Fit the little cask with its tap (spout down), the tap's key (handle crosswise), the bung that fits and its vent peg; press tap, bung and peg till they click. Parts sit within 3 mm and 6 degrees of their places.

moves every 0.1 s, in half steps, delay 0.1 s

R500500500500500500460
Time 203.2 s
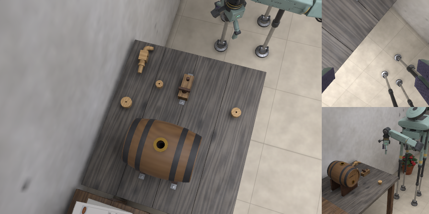C572 R541780422495600502460496592120e630747414

R482506501497494503460
R455514502491488507460
R427528506486482510460
R412544506484478511460e441488487
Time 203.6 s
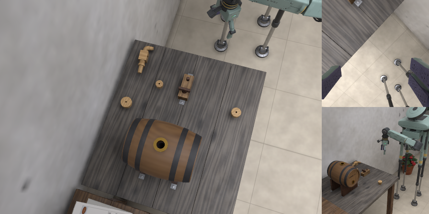C572 R532783422491600496453499588096e625745413

R404552506483476513466e425512475
R402554506483474515500e415526471
R400554507481474515500e408532474
R400552505480472516500e405518485
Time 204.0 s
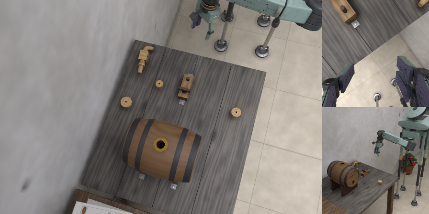C572 R512794423485597482437505578062e607748408

R396552506478470517500e399508495
R395548504478468518500e391524497
R396544506476468519500e387524504
R396542506476468519500e383510520
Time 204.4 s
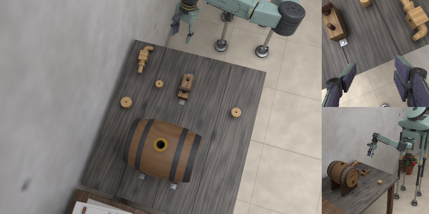C572 R491804424480591463420508560062e584752408

R394540506474468520500e382506530
R394538506476466519500
R396540508476468519500
R398540507476470519500
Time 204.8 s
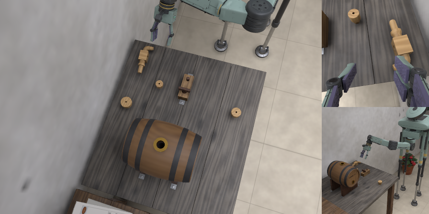C572 R471812426481582446409506541062e564753413

R412542504480474516500e398520559
R433538498485478512500e425518550
R459526495488486510500
R482514497
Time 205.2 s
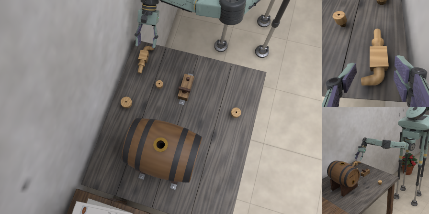C572 R454820426485571431402501522062e541759426

hold
hold
R501502498
R499518488
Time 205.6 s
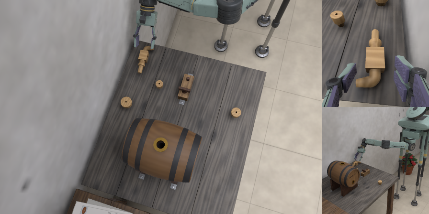C572 R453821425485570431402500522062e541759426

R496536478
R494544472
R495542474
R496538478
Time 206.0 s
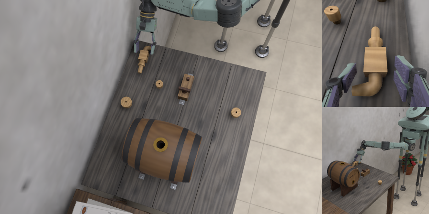C572 R452829420485571431402500522062e541764425

R495530483
R500524485502500499500
R503524487
hold
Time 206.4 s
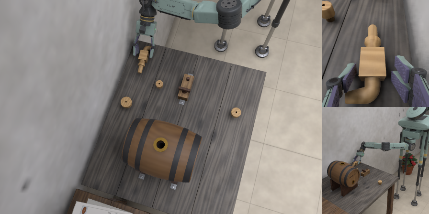C572 R451831419482571432403497523062e541765424

hold
R510498499
R514476513
R510450530
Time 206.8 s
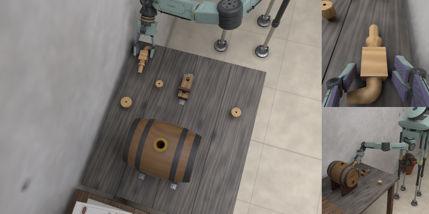C572 R453829420483571432403498522062e542764424

R507438542
R503474518
R497520488
R495542474
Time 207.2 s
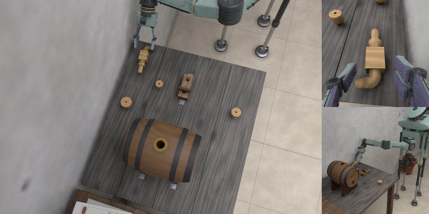C572 R453823424484571431402499522062e542760426

R494536477
R495530481
R496528485
R498524486
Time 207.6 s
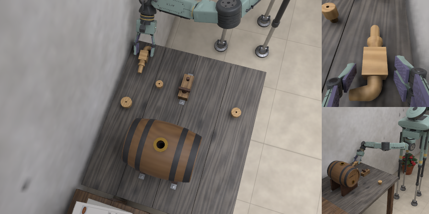C572 R452830420484571431402499522062e541765425

R500524485
R502524485
R505524486
hold
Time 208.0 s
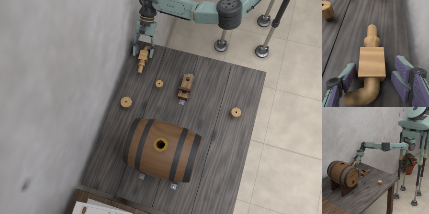C572 R451831419481571432403497523062e542765424

R507522488498496492500
hold
hold
R509498493
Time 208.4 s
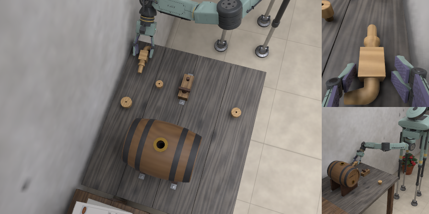C572 R451831419481571432403497523062e542765424

R511474503498496494500
R511450526
R510440545499500496500
R505476526
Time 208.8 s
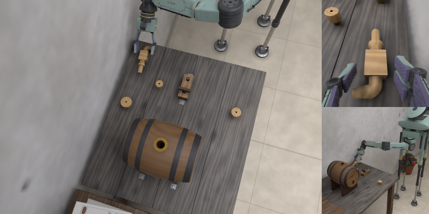C572 R453824422483571431402498522062e542762424

R498520492
R496540476
R496538476
R497532480
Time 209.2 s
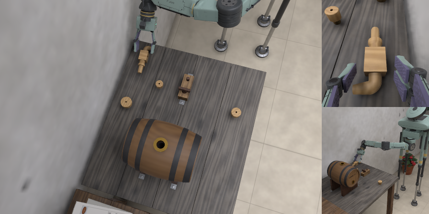C572 R453827422484571431402500522062e541762425

R495528483
R496524487
R498524486
R502524485
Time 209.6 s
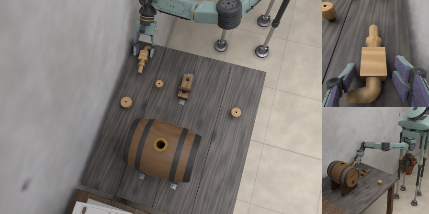C572 R451830420483571431403498523062e541765425

R505524486
hold
hold
R509498493
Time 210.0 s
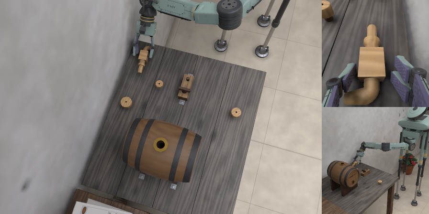C572 R451831419481571432403496524062e542766424

R511472503498494494500
R511448526496496495500
R509442547
R505480526
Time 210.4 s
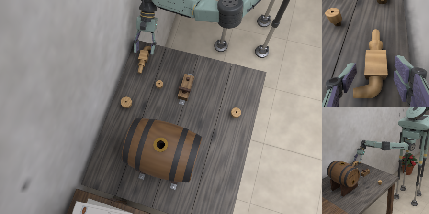C572 R453824422484571431402499522062e542762425

R498520494
R495540474e501514496
R494536477
R495530481
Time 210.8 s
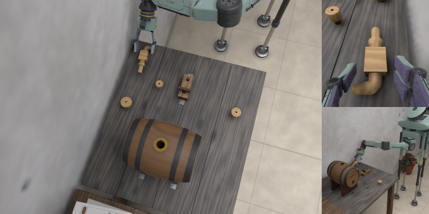C572 R452828421485570431402500521062e541763425

R496528485
R498524486
R500524485
R500526485501500498500
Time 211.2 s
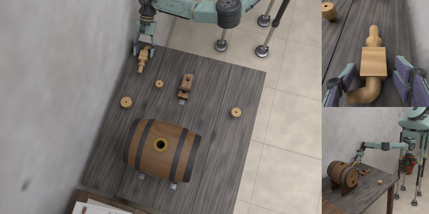C572 R451830420483570431403498522062e541765425

hold
hold
hold
R506512486
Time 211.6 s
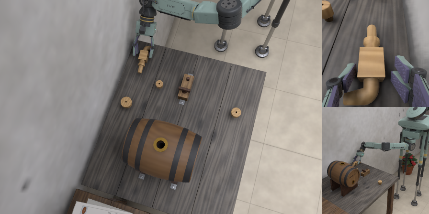C572 R451831419481571432403496523062e542765424

R507504481
R505494480
R502488485
hold
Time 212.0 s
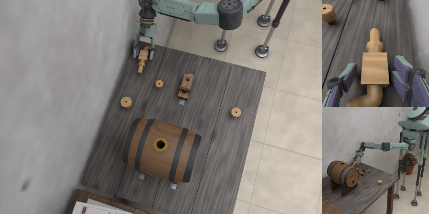C572 R451830416484571432402499522062e542764424

R500494500
hold
hold
R500500500500500500460
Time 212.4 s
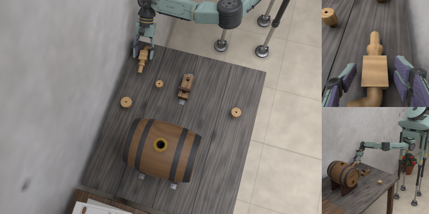C572 R451829416484571431402500522062e542764424

R500500500500500500460
R500500500500500500460
R500500500500500500460
R500500500500500500460
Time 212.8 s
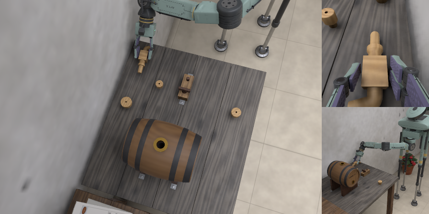C572 R451829416484571431402500522044e542764424

R500500500500500500460
hold
hold
R502496499
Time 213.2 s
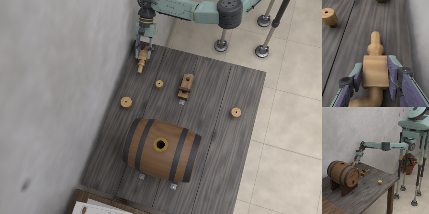C572 R451829416484571431402500522037e542764424

R505470496
R509440495
R519412495
R527402493
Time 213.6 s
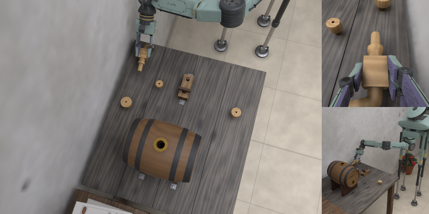C572 R453818416484571431403500522037e545758423

R530396490
R528396490
R525416493
R519434495
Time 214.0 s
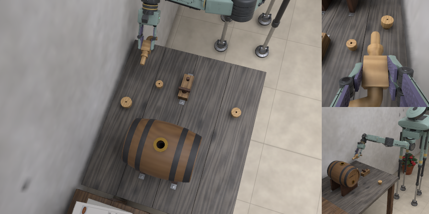C572 R459799414484571431403499522037e551749422

R512464497
hold
hold
hold
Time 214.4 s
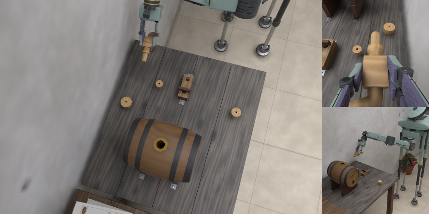C572 R461792413484571431402500522037e554745422

hold
B501502499
B504505497
B507508495
B509512493
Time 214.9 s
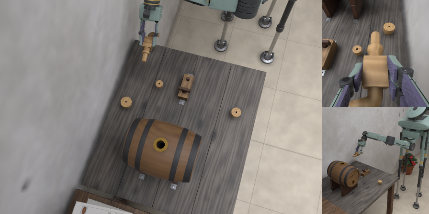C572 R461792413484571431403500523037e555745421

B512515492
B515519490
B517522488
B519525485
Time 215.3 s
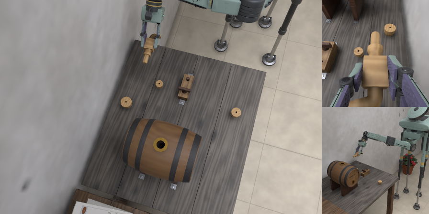C572 R463793410482571432403500525037e558745416

B521527484
B524530482
B526532481
B529535480
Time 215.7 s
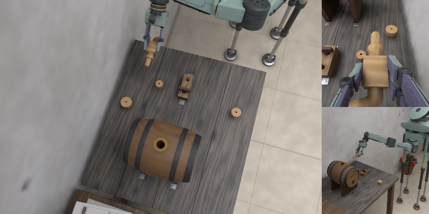C572 R466793407479571433404500529037e560745409

B530537479
B532539477
B532540476
B534542475
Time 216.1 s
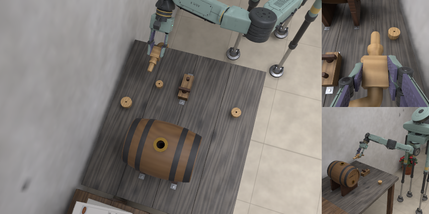C572 R470792400475571434407500536037e565745394

B535543475
B536544474
B536545474
B537545473
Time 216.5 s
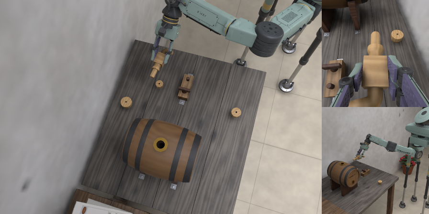C572 R474793393470571436409500542037e568745383

B537545473
B537546473
B537546473
B537546474
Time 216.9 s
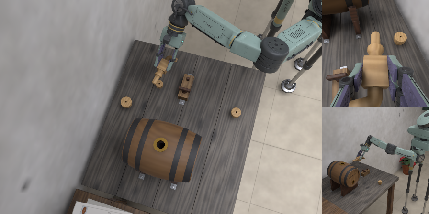C572 R478793385465571439413500550037e571745363

B536543475
B535543475
B533541476
B532540476
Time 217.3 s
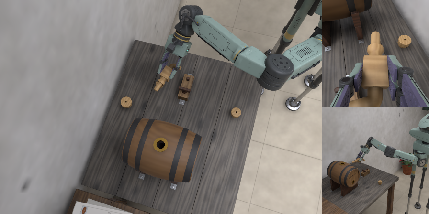C572 R481793377461571441417500555037e572745352

B531538477
B529536479
B527534481
B525531482
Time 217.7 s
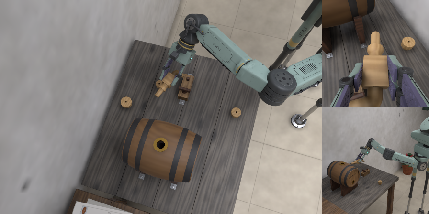C572 R484793369457571444421500561037e572745336

B523529483
B521526485
B518523487
B516520488
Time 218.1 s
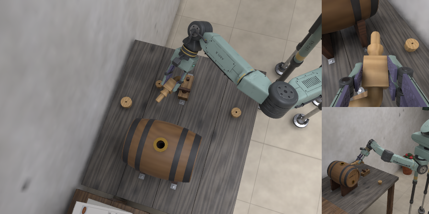C572 R485792364454571447424500565037e572745327

B513517490
B511513492
B508510494
B505507496
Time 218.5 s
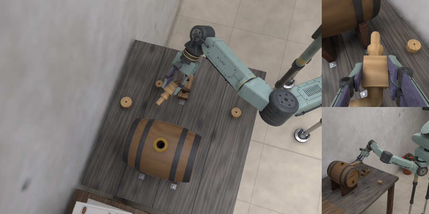C572 R485792360452571448426500567037e571745322

hold
hold
hold
hold
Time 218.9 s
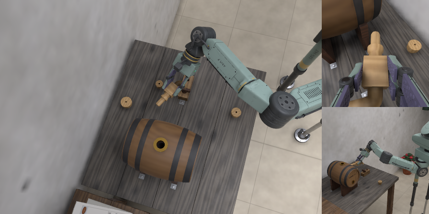C572 R486792360452571448426500568037e571745321

hold
R517510481501516498500e518520452
R534520459503532497500e546530404
R552528440505542496500e575528380
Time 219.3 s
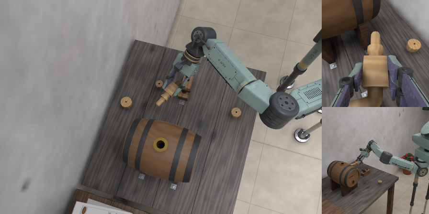C572 R487793359451571450429500571037e572746318

R562532437507544494500
R568532438510542491500
R570526439516540489500
R569520442520536490500
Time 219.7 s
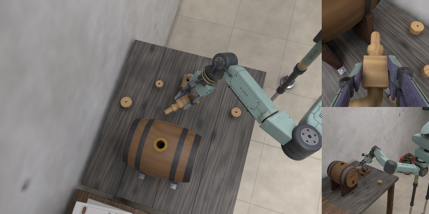C572 R501800345441576474457498590037e597754288

R571516441526534489500
R572512439532532487500e630554431
R573506434536530488500
R573500432542526488500
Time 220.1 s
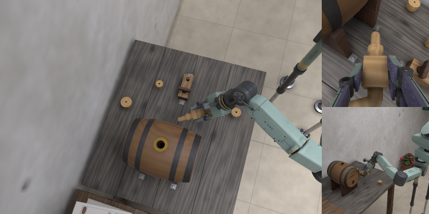C572 R516803333444583504479482596037e623766273

R570498429548522487500
R565496426555520487500
R561494421559516488500
R555494412566512490500
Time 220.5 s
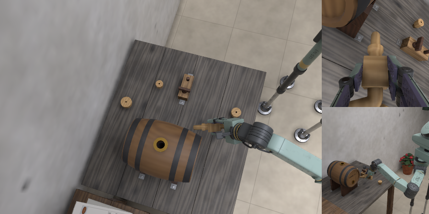C572 R530802318454579541491449586037e642786269

R547494408568510492500
R534496406569506495500
R519500412566502500500
R505504414566498505500
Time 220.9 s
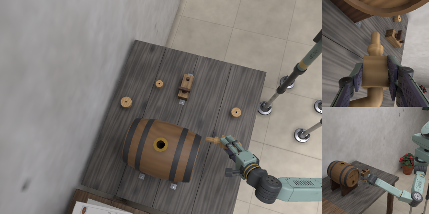C572 R539801298460551576492416553037e645803272

R490508420558496507500
R475512426554494508500
R463514440546494510500
R454514461536494509500
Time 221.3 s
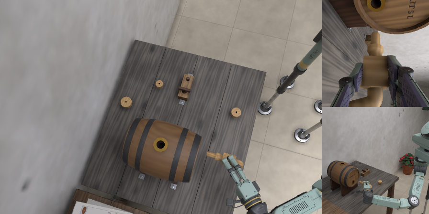C572 R536803282456515588496401515037e637813275

R453510482524496506500
R467504494513498503500
hold
hold
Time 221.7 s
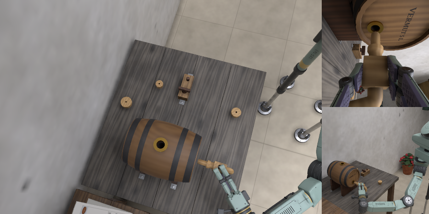C572 R528804278454500589500400500037e629815277

hold
R494502502
R486502502
R484500502
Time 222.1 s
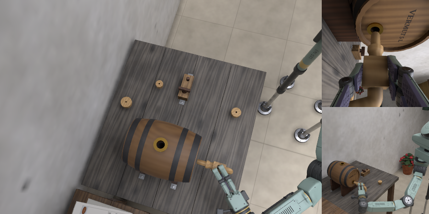C572 R528804278453499588500400499037e628815277

R485498504
R481500507
R475500509
R469500509
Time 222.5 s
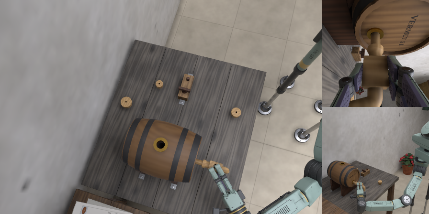C572 R524804279453500589500400499037e625814278

R469500509
R471500508
R475500509
R479500508
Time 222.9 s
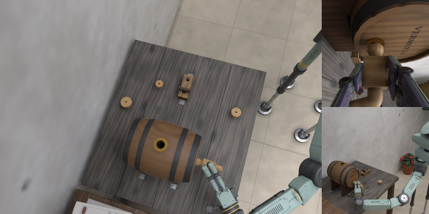C572 R518804281454499589500400499037e620812278

R479500508
R479500508
R483500505
R490500503
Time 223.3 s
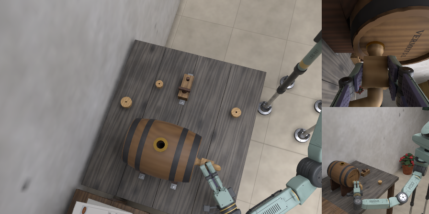C572 R517804281455500589500400499037e618811279

R496500501
R500500500
R502500499
hold
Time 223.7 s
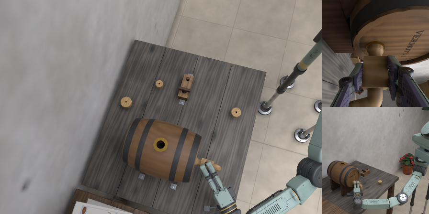C572 R517804281454500589500400499037e619812278

hold
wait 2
R502500499
R504500499
hold
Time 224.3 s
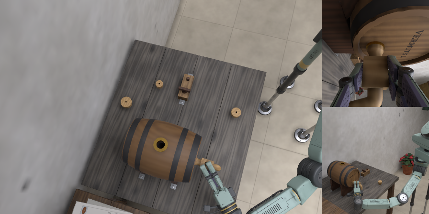C572 R517804281454500589500400499037e620812278

hold
R504500499501500502535
hold
hold
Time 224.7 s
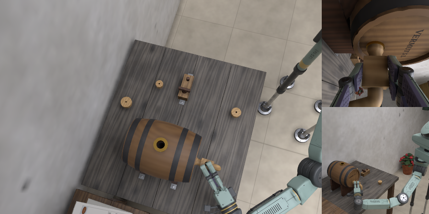C572 R518804281454499589500400499043e620812278

hold
hold
hold
hold
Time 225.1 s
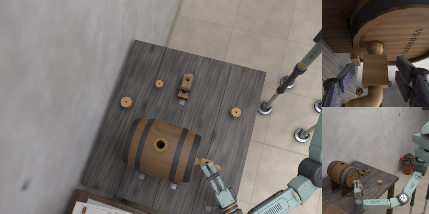C572 R518804281453499589501400499072e620813278

hold
R502500493
R510500483
R518500468
R525500456
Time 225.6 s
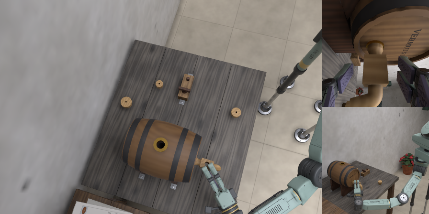C572 R518804280453499589501400499072e620812278

R531500454497498497500
R539500460491494490500
R546496473485490483500
R549492491482488480500
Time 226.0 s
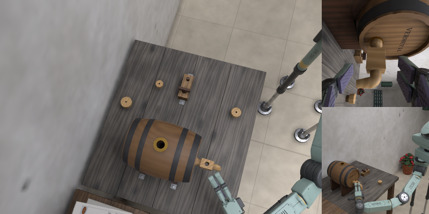C572 R526804270451505587496400503072e626808275

R545492506482488478500
R540494516479488477500
R534492524477488475500
R529492529474486474500
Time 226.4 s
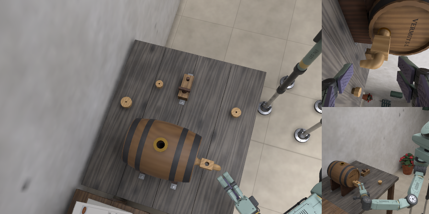C572 R535803272446525580479404516072e643805272

R525492537472484474500
R518490543470486475500
R508490552466486474500
R500488560461484471500
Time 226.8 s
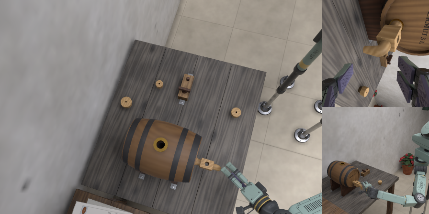C572 R540801280445551566459415532072e655794271

R493490572457482472500
R485490581453482473500
R476492585452482476500
R469494590453482480500
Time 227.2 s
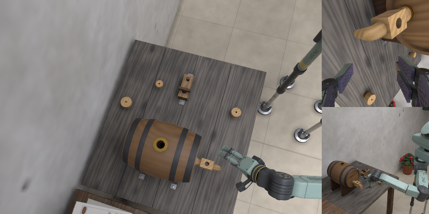C572 R537799295451579537439439550072e654769270

R463496591454484484500e421368528
R462496587456484485500e401400531
R458496588459484488500e379442529
R455500591460484490500e356474534
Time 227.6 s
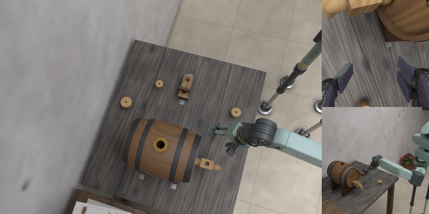C572 R531798312459591507427462557072e640750275

R453502592461484492500e344492545
R453502592462484496500e338508559
R453504594464482497500e346506574
R456508589468484498500e366486593
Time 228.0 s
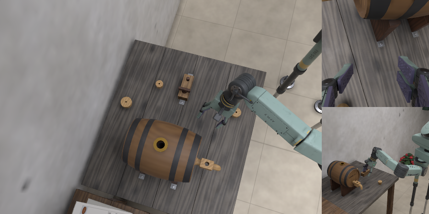C572 R521798331465590476419483556072e608747284

R458510588469484500500e384474607
R458512588469484502500
R459514586472484504500
R463514585474486505500
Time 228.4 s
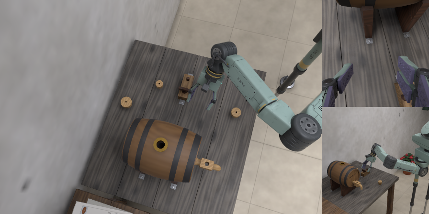C572 R512801350470582452412496548072e582744306

R467516582477486506500
R470520581479486508500e441512616
R472528572479486508500e450520613
R476536565477484508500
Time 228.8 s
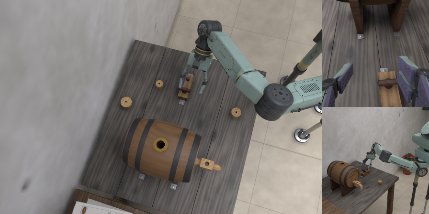C572 R504805369474569433407500536072e564746337

R481544536483488507500
R485548498
R488546472
R491538469500500500500
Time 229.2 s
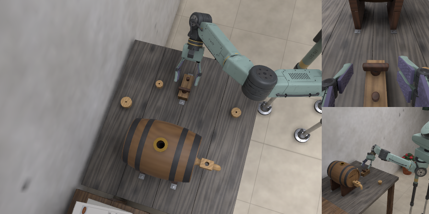C572 R500813375477561425404500529072e560752347

R493532475
R495526481
R496518487
hold
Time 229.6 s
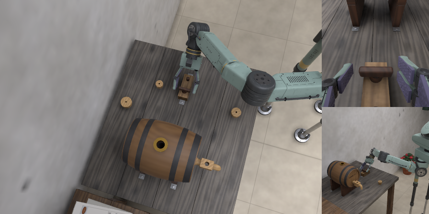C572 R498820369477561424404500529072e559756343

hold
R500500500
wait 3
R498500501
hold
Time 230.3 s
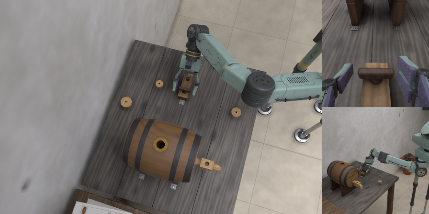C572 R498821369477561425404500529072e559756343

hold
hold
R500500500500500500460
R500500500500500500460
R500500500500500500460
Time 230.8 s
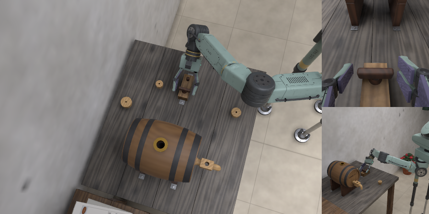C572 R498821369477561425404500529068e559756343

R500500500500500500460
R500500500500500500460
R500500500500500500460
R500500500500500500490
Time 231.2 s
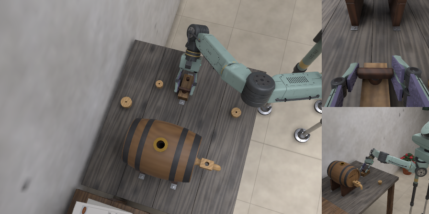C572 R498821369477561425404500529053e559756343

R500500500500500500490
R500488500500500500490
R500466500
R500446500
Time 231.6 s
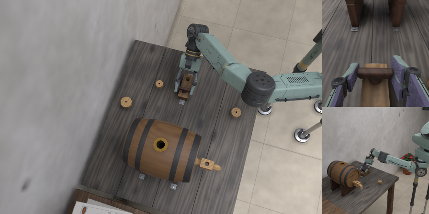C572 R498819369477561425404500529052e560756343

R500440500
R501444489501508498500
R503452472502522491500
R508462452503534487500
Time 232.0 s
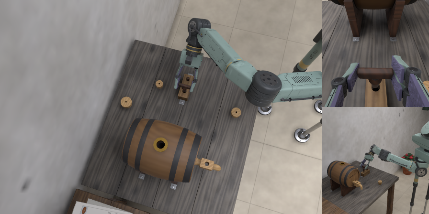C572 R498806366473563427407502537052e564747338

R514470438504540484500
R523474427505544482500e562478385
R533474423505544482500e570506369
R536474421506544486500e580522368
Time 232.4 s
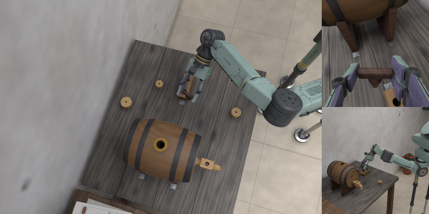C572 R502801354461568438421510560052e573741322

R540470420507544488500e592536367
R542468420509542489500e604534380
R539470423509538493500e612524401
R538470427509538495500
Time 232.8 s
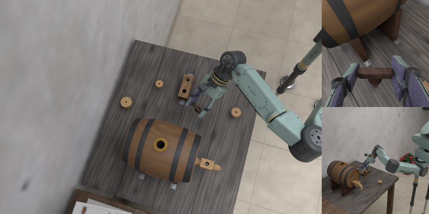C572 R512794335448575459448510585052e599748289

R537472432507536496500
R536472434508532498500
R532472435509532502500
R528472434507532504500
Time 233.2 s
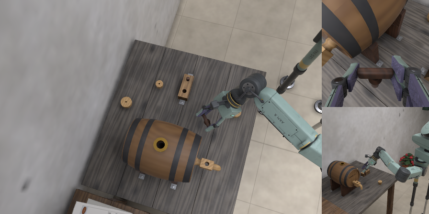C572 R519787322441578478471505596052e622755276

R525474431507532504500e597546467
R520476428506532507500e589548476
R515478427507532511500e576560481
R508480429506532513500
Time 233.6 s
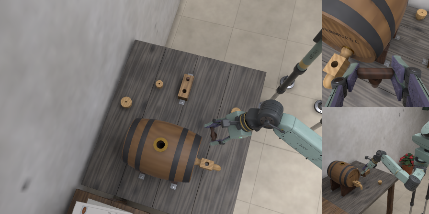C572 R523783309435576494491500600052e637762271

R499484430504532513500
R490490432502530516500
R482498434500528516500
R476506442500526516500
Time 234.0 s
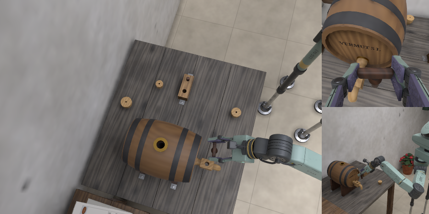C572 R522780292427567514517498598052e646780269

R473514454500524515500
R477516469499518511500
R488510487
hold
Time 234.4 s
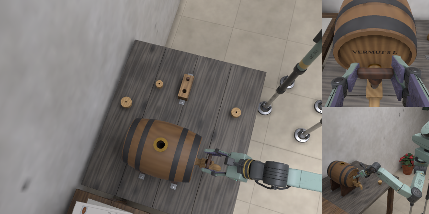C572 R517782285425562524530499595052e643788269

hold
hold
hold
R501506502501500502500
R499512502
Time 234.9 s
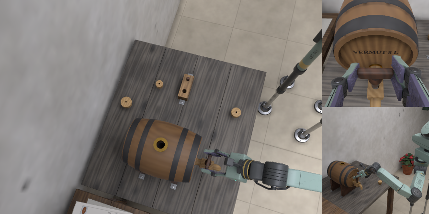C572 R518782285425561524530500596052e643788269

R498516501
R500514500
R502518499
R500524500
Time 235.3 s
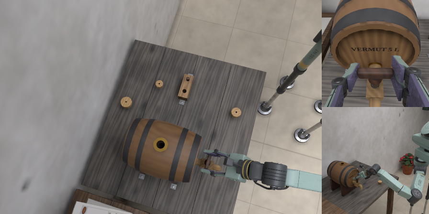C572 R518786285424561524529500596052e644791270

R500530500
R500530500
R500528500
R500524500
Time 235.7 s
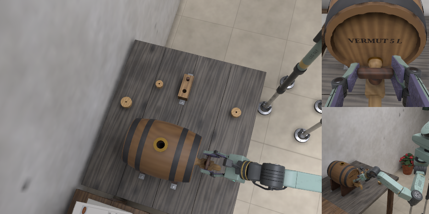C572 R517792285424561524530500596052e645794270

R500516500
hold
hold
R500504500501500498514
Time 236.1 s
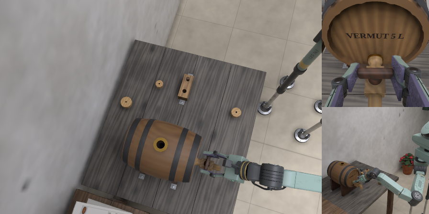C572 R517794285424561524529500596052e645796270

hold
R500500500500500500500
hold
hold
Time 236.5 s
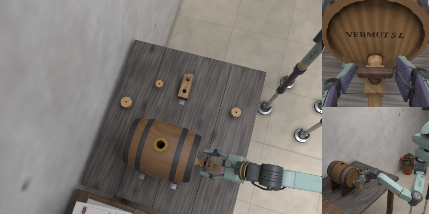C572 R517794285425561524529499596066e645795270

hold
R504494499
R513480496
R523466494
R531456493499500502500
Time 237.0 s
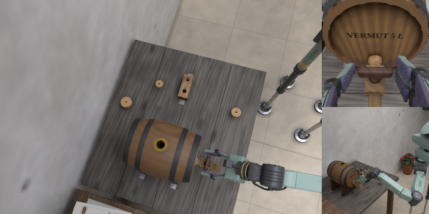C572 R519791285425561524529499596066e647794270

R535466507493496506500
R536488525489488511500
R535510544485484514500
R531524552483486515500e549530511
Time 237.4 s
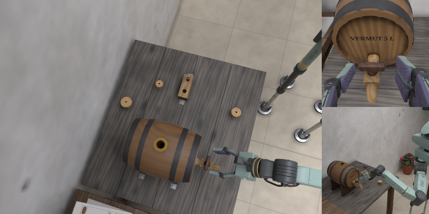C572 R526786287421559518525505597066e654793270

R531536560485488512500e541538514
R534546570487492512500
R538554579488498510500
R542558584491506505500
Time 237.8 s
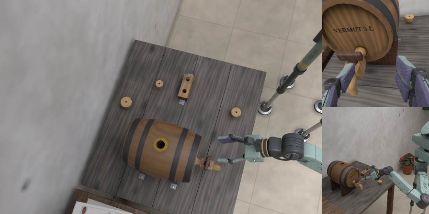C572 R534795302414551503515519597066e665803274

R546558585495518497500
R553558587500530492500
R558554584505542486500
R555540570507548481500
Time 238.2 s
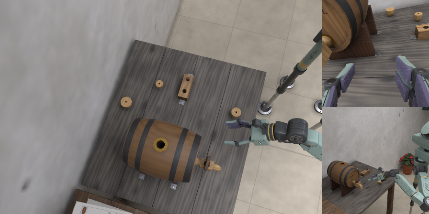C572 R544807320416552514529522593066e674810279

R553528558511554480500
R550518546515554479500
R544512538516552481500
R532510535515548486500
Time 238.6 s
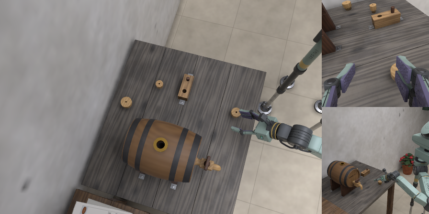C572 R554812330432559543559511580066e677809280

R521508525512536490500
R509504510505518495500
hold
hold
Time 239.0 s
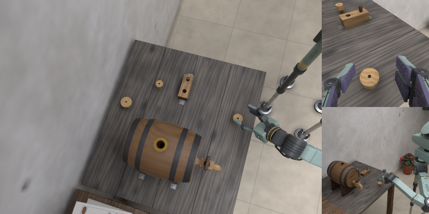C572 R559814335450560562578500563066e672811279

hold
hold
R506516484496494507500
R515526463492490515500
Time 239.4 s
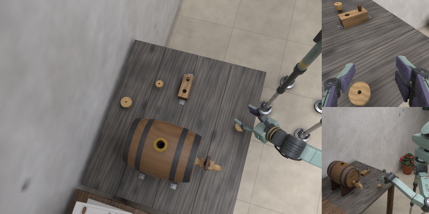C572 R559814335449560562578501563066e674812280

R520506438496496507500
R519484424503504495500
R502490446506506490500
R486512481506506490500
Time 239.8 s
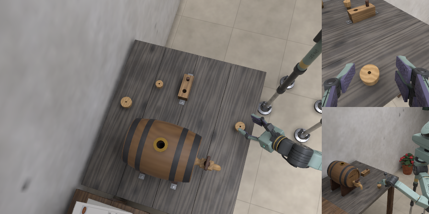C572 R563815322446559560576504564066e679813282

R479526508
R482532517
R484530519
R486528518
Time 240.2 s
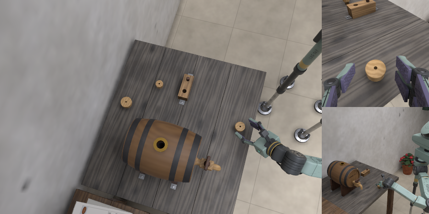C572 R559820324450560562578500563066e674815281

R488522516
R491520513
R493510506
R499504502
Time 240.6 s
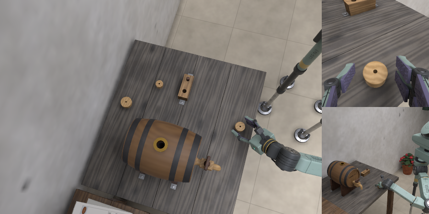C572 R557825327450560562578500563066e673817281

R500500500
hold
R500500500500500500460
R500500500500500500460
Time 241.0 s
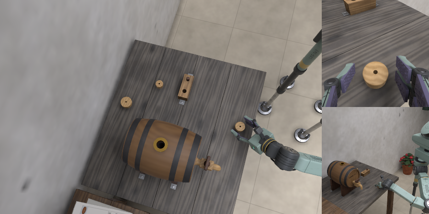C572 R557825327450560562578500563066e673817281

R500500500500500500460
R500500500500500500460
R500500500500500500460
R500500500500500500460
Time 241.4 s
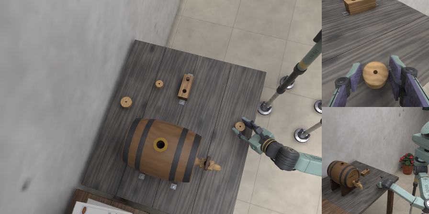C572 R557825327450560562578500563041e673817281

R500500500500500500490
R500500500500500500490
R500496500500500500490
R495476497500496500500
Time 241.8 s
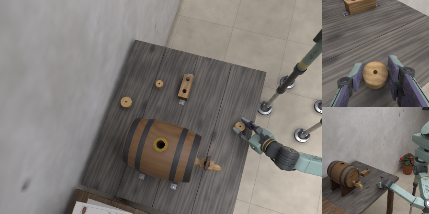C572 R557825327450560562578500563040e673817281

R486454494500490500500
R459438488500478500500
R435428483500464500500
R424422481499458502500
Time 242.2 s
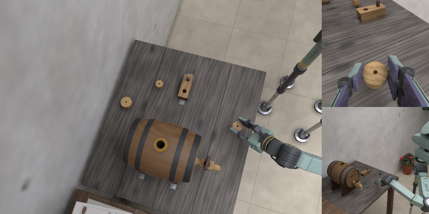C572 R549813324441561554567500574040e668807276

R423416484499456502500
R426414489501458502500e449414473
R427412491501458504500e441406481
R429410491499460504500e436404485
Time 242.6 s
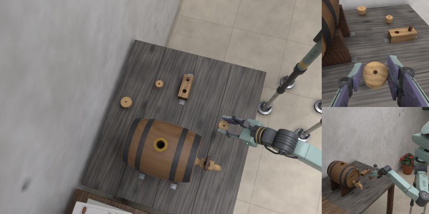C572 R535797322429561536545500589040e660793271

R429408491499462502500e432396494
R429408491501462502500e430402501
R431408490501464504500e430406511
R430410486499468502500e431406519
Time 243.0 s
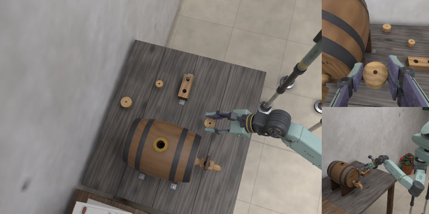C572 R518776320421560513516501599040e642767270

R426412479499470502500
R422420474501474502500
R421428468501476502500
R418440458500480500500
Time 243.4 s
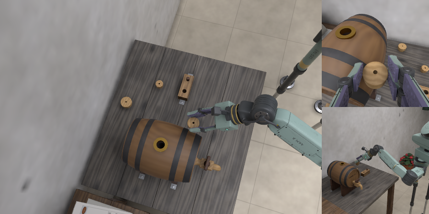C572 R501758315420559497497500600040e626751276

R416452451500484500500
R416468444500488500500
R421484441500490500500
R435502445498492501500
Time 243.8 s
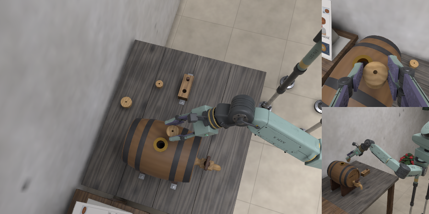C572 R484750304421560490488500599040e612746283

R451516458498494501500
R472516474
hold
hold
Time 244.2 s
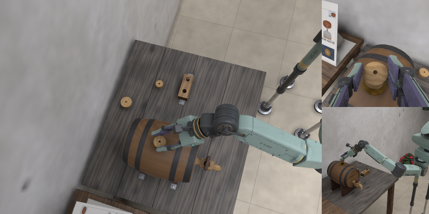C572 R477752299421560488485500599040e607748284

R501502498
R499504498
R499508498
R500514500502498499500
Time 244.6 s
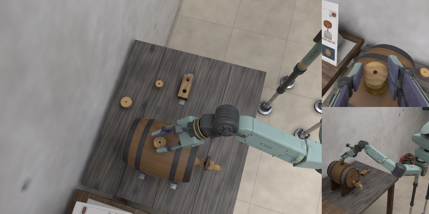C572 R477753298421560488485500599040e608748284

R500518500
R500520500
R500524500
R500528500
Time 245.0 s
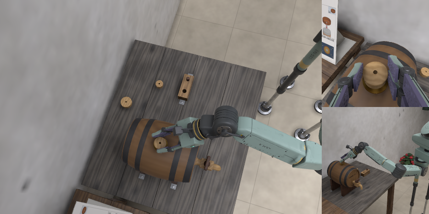C572 R477757298421560488484500599040e608750283

R500526500
R500526500500500500500
R500534500
R499538498
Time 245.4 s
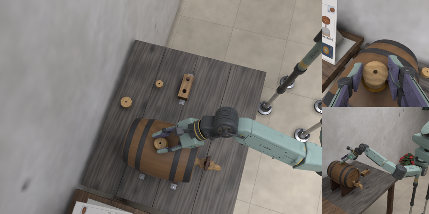C572 R477759299419558487484499599040e609751282

R499536498
hold
R498524499
R498512499
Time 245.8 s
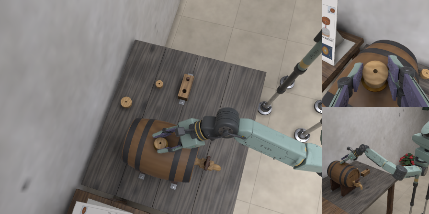C572 R477759299419557488484499599040e609752282

R498504499
R499498498
R499498498
hold
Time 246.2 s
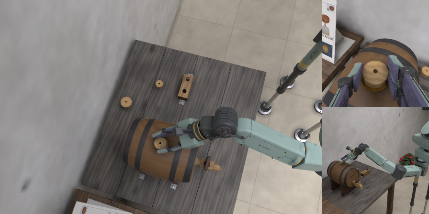C572 R477759299421560488484499599040e608751283

R500498500
hold
R500498500500500500516
hold
hold
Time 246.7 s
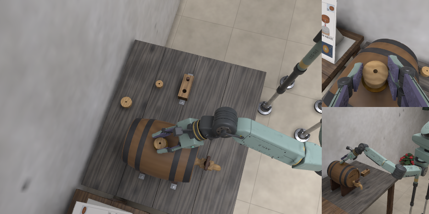C572 R477759298421560488484499599045e608750283

hold
hold
hold
R500498500
R500480500
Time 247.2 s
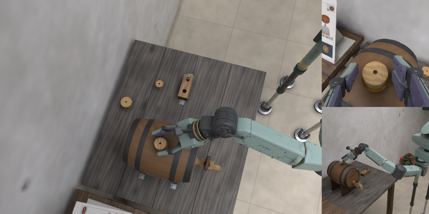C572 R477759299421560488484499599056e608750283

R499460496
R502462483498500501500
R502478468
R499494459
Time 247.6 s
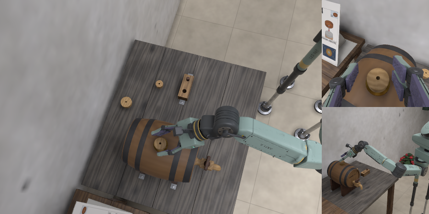C572 R477752295421560487484500599056e608748284

R500506461
R499516475
R501520489
R500520500
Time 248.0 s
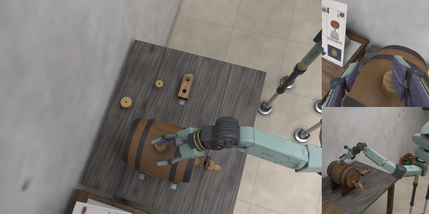C572 R477754290421559488484500599056e609750283

R500526500
R500534500
R499540498
R499540496
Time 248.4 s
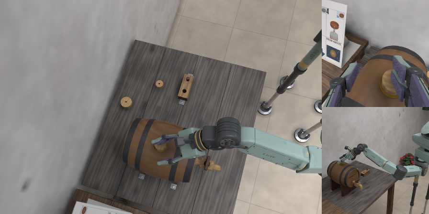C572 R477754290419557488484498599056e610751282

R499536496
R498520494
R499502496
R500488506
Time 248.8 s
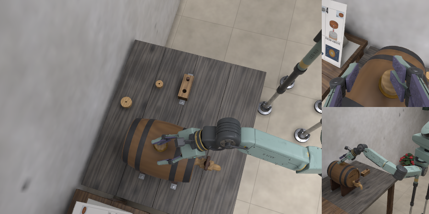C572 R477754290419558489484497599056e610752282

R498480521
R499482540
R500496546
R499518534
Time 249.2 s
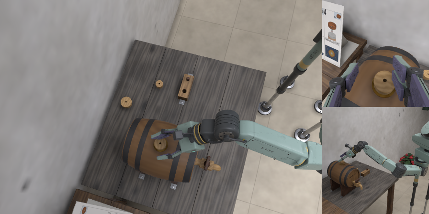C572 R477751295421560487484500599056e608748284

R499532513
R500534500
R500528500
R500516500
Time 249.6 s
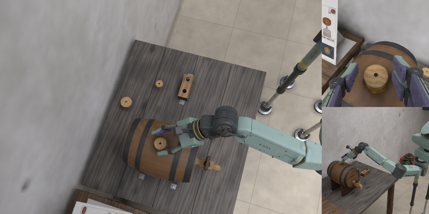C572 R477757298421560487484500599056e608749283

R500506500
hold
hold
R500500500500500500460
R500500500500500500460
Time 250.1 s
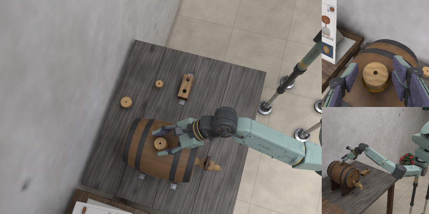C572 R477758298421560487484500599056e608750283

R500500500500500500460
R500500500500500500460
R500500500500500500460
R502500499500500500490
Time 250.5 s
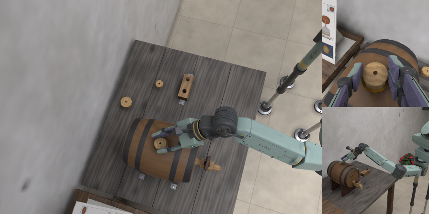C572 R477758299421560487484500599040e608750283

R502500499500500500490
R500500500500500500490
hold
R499496498
hold
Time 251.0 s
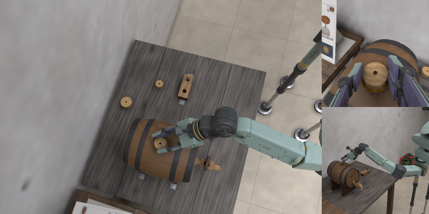C572 R477758299421560487484500599040e608750283

R501494498
hold
hold
R500494500500500500514
hold
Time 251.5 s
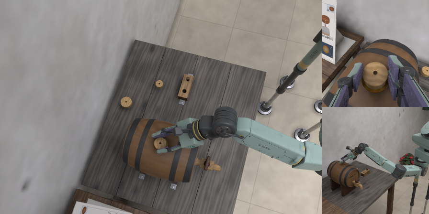C572 R477758299421560488484500599041e608750283

R502496499
hold
hold
hold
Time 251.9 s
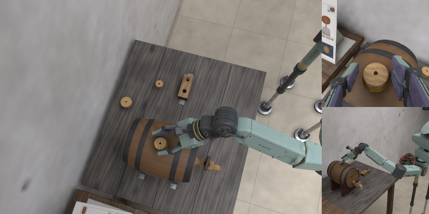C572 R477758298421560488484500599054e608750283

R504494501
R513482501
R522468504
R530460510
R538474531500502500500
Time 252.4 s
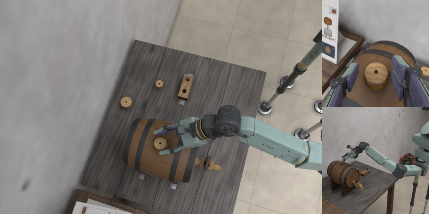C572 R480754299421560487484500599054e610748283

R544502561500504500500e517512487
R543532581500506500500e508532483
R537548587500506500500e505530486
R535558590500506500500
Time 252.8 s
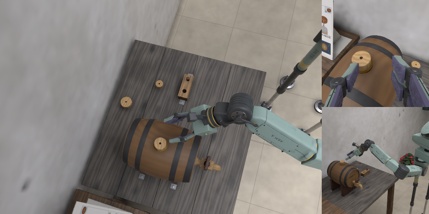C572 R489755312420560490487500599054e614750280

R533562588499506498500
R528566586501506498500
R526570586502506499500
R526570586502506499500
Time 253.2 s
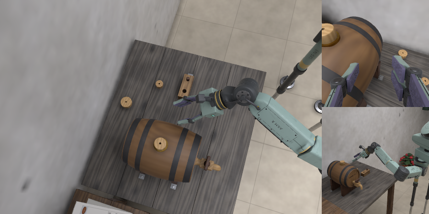C572 R496768331420560493491500600054e613753280

R527568584500506500500
R527570584499506498500
R527570584499506498500
R528568586500506500500
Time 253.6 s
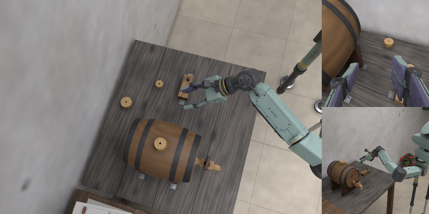C572 R501781347420560496495500600054e609755281

R528568586502506499500
R530566587
R532564587499504498500
R530562585499506498500
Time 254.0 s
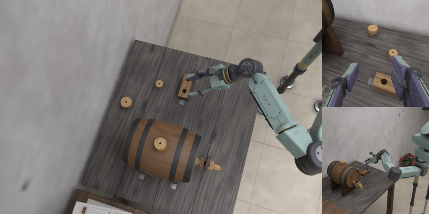C572 R507796365420560499498499600054e598759285

R524560579499506498500
R506558559e450506539
R483554530500502500500e470502525
R469546507e482514511
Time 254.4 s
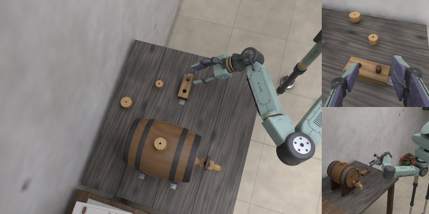C572 R511810381420560501501500600054e584762295

R468540498e487524506
R473530499e490520503
R480524501e492516502
R487518499e495510504
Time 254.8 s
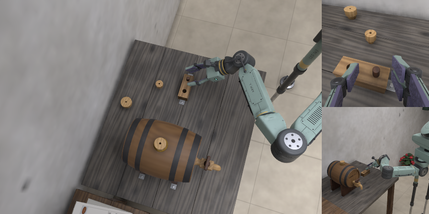C572 R505817382420560501502500600054e582766296

hold
R498502501
hold
R500500500
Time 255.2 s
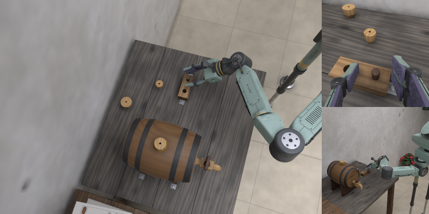C572 R503820382420560501502500600054e581767297

R500500500500500500460
R500500500500500500460
R500500500500500500460
R500500500500500500460
R500500500500500500460
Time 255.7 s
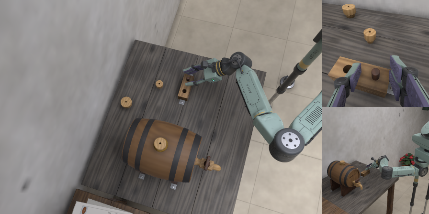C572 R503820382420560501502500600043e581767297

R500500500500500500465
hold
hold
hold
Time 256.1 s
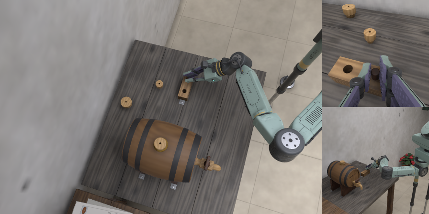C572 R503820382420560501502500600013e581767297

hold
hold
hold
R500488500
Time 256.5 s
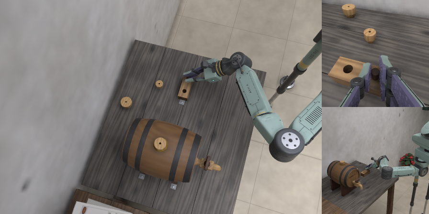C572 R503820382420560501502500600012e581767297

R500466500
R499448496
R495444491
R488442472500498500500
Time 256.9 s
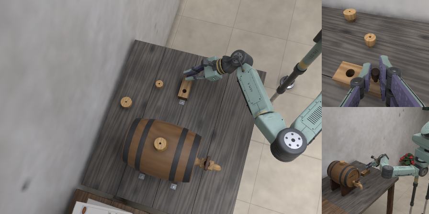C572 R503812381420560501502500600012e583762296

R479438446500496500500e539464477
R473436426500496500500
R474434420500496500500
R477434417500494500500
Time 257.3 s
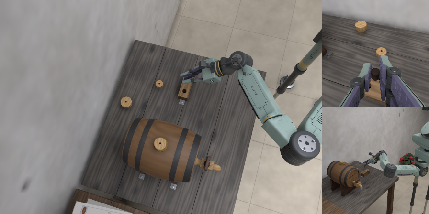C572 R500801372420560500500500600012e590757292

R480432418500494500500
R482430420500494500500
R482428420
R485430421498496501500
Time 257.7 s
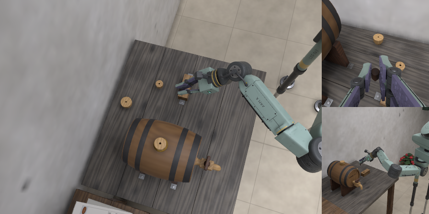C572 R495784352421561497496500600012e603752285

R484428419499494502500
R485426421501494502500e524498489
R483426422500494500500e512510490
R480430420500494500500e507506494
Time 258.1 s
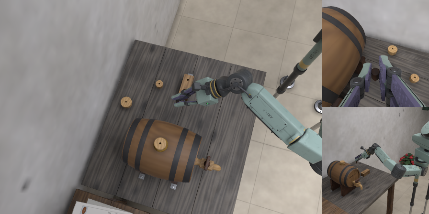C572 R492771338420560494493500600012e608750283

R480434420
R478432419499494502500
R475436416
R469444417500494500500
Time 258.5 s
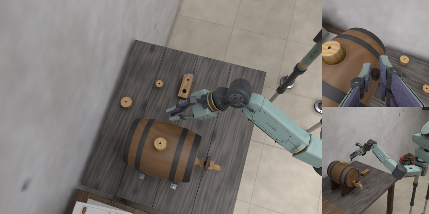C572 R487754319421560491489500599012e609749283

R463452413500494500500
R462470423
R467494441499496502500
R479510462
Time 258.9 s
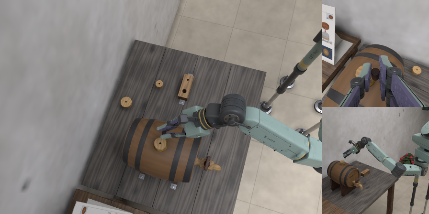C572 R480746303421561489486500599012e606748285

hold
hold
hold
R498500501
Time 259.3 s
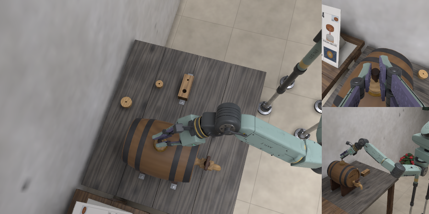C572 R478747298421560488485500599012e605749285

hold
R499504502501500502500
R501510502499500504500
R500514500
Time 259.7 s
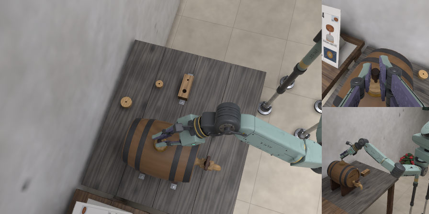C572 R477747299421560488485500599012e605749285

R500514500
hold
hold
hold
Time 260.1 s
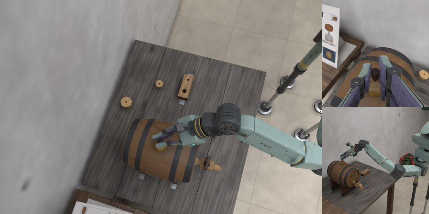C572 R478750299420558487485500599012e606751283

R500514500
R500526500
R499532498
R499530498
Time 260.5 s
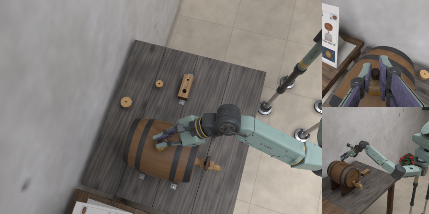C572 R478752299419558487485500599012e607752283

hold
hold
R498516499
R498510499
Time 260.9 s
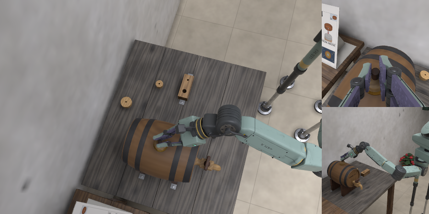C572 R478753299419557487485500599012e607753282

R498506499
R498504499
hold
hold
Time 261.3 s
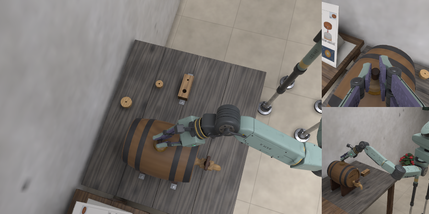C572 R478753299420558488485500599012e607752283

R499502498
R499500498
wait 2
R500500500500498500537
hold
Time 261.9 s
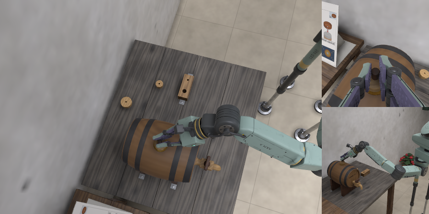C572 R478753299420558488485500599012e607752283

hold
hold
R500500500
hold
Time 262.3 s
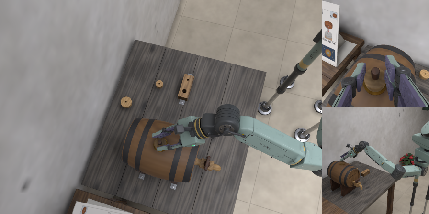C572 R478753299420558487484500599036e607752283

hold
hold
R507490502
R522470504
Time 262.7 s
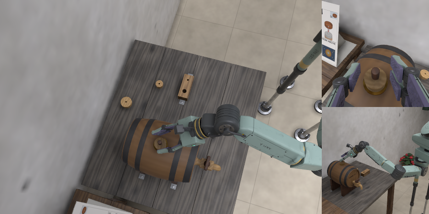C572 R478752299420558487484500599049e607752283

R539450506
R552440507
R560436508
R565432511e536478496
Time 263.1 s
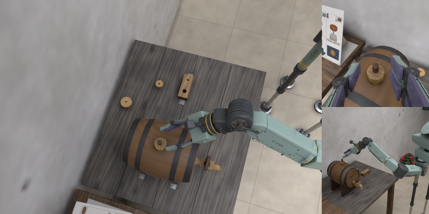C572 R488741300420558487484500599049e614746282

R563436512e524492496
R552452508e511502495
R535468505
R515484502
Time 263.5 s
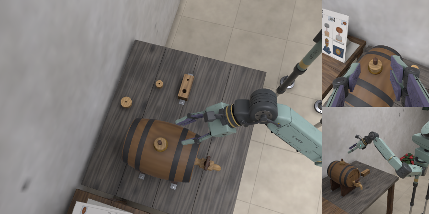C572 R499730302420558487484500599049e617745281

hold
hold
hold
R479516498500500500484
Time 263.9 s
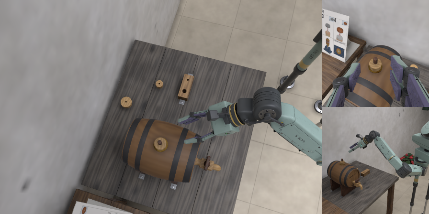C572 R500729302420558487484500599049e618744281

R455534494
R437554490501502498500
R432566488501502496500
R443564489
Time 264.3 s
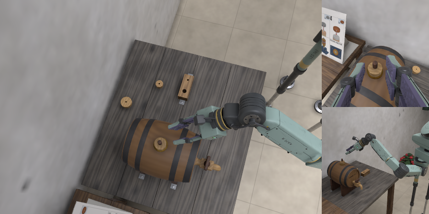C572 R490737301421560488485500599033e613747282

R454554492
R465544493
R472536497
R478530496
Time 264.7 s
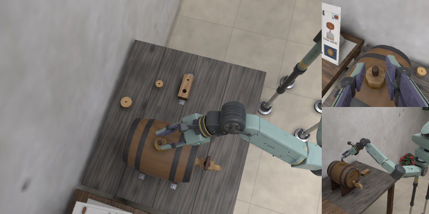C572 R480749299421560488485500599033e606753283

R482524497
R489514499
hold
hold
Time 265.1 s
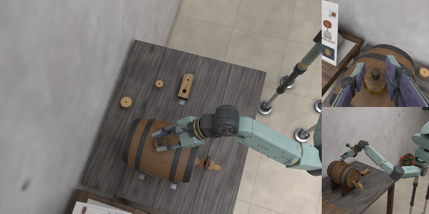C572 R477752298421560488485500599033e604755283

hold
R500500500500500500466
hold
hold
hold
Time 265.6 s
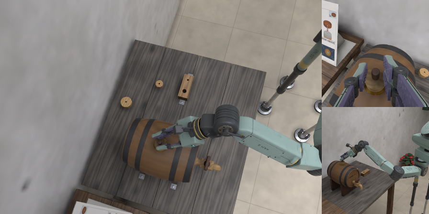C572 R477752299421560488485500599018e604755283

hold
hold
hold
hold
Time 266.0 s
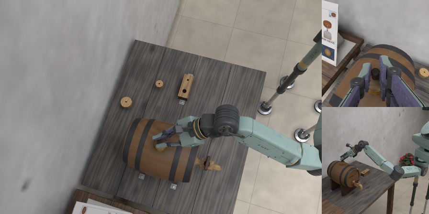C572 R477752299421560488485500599012e604755283

hold
R499508498500498500500
R499516498
R499524498
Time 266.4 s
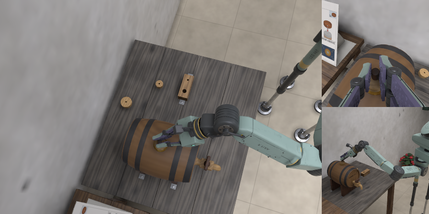C572 R477752299421560488484500599012e604755283

R499528498
R498526499
R499520498
R499514498
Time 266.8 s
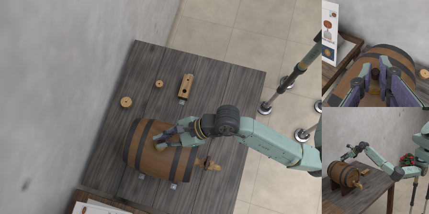C572 R478754299420558487484500599012e605756282

R499506498
R498502499
R499498498
R499498498
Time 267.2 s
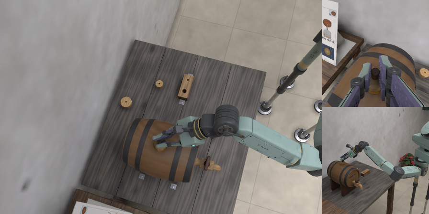C572 R477754299421560488484499599012e605755283

hold
hold
R499498498498500501538
hold
hold
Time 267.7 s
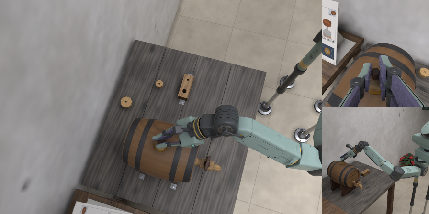C572 R477753298421560488484500599017e604755283

hold
hold
hold
hold
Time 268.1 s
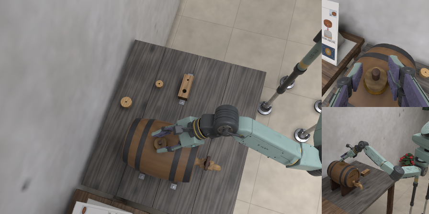C572 R477753298421560487484500599050e604755283

hold
R509490502
R522470504
R537450506
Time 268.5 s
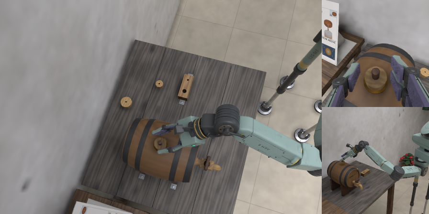C572 R479751299421560487484500599050e606753283

R550440509
R558434509
R565430509e534472497
R563438510
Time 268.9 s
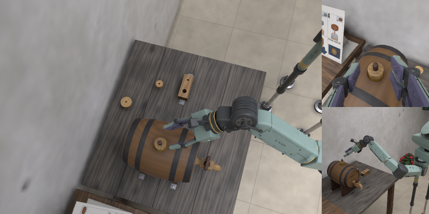C572 R491737301421560487484500599050e613747282

R552448508
R533466507
R513486503
hold
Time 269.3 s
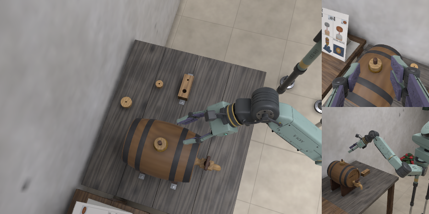C572 R499729302421560487484500599050e617744282

hold
R500500500
hold
hold
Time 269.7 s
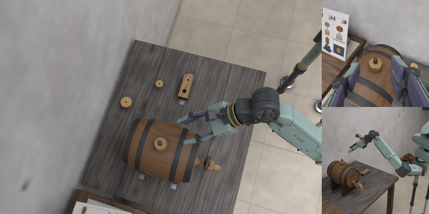C572 R499729302421560487484500599050e617744282

hold
hold
hold
hold
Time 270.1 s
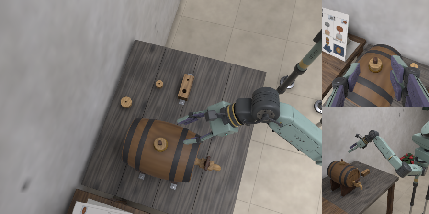C572 R499729302421560487484500599050e617744282

done
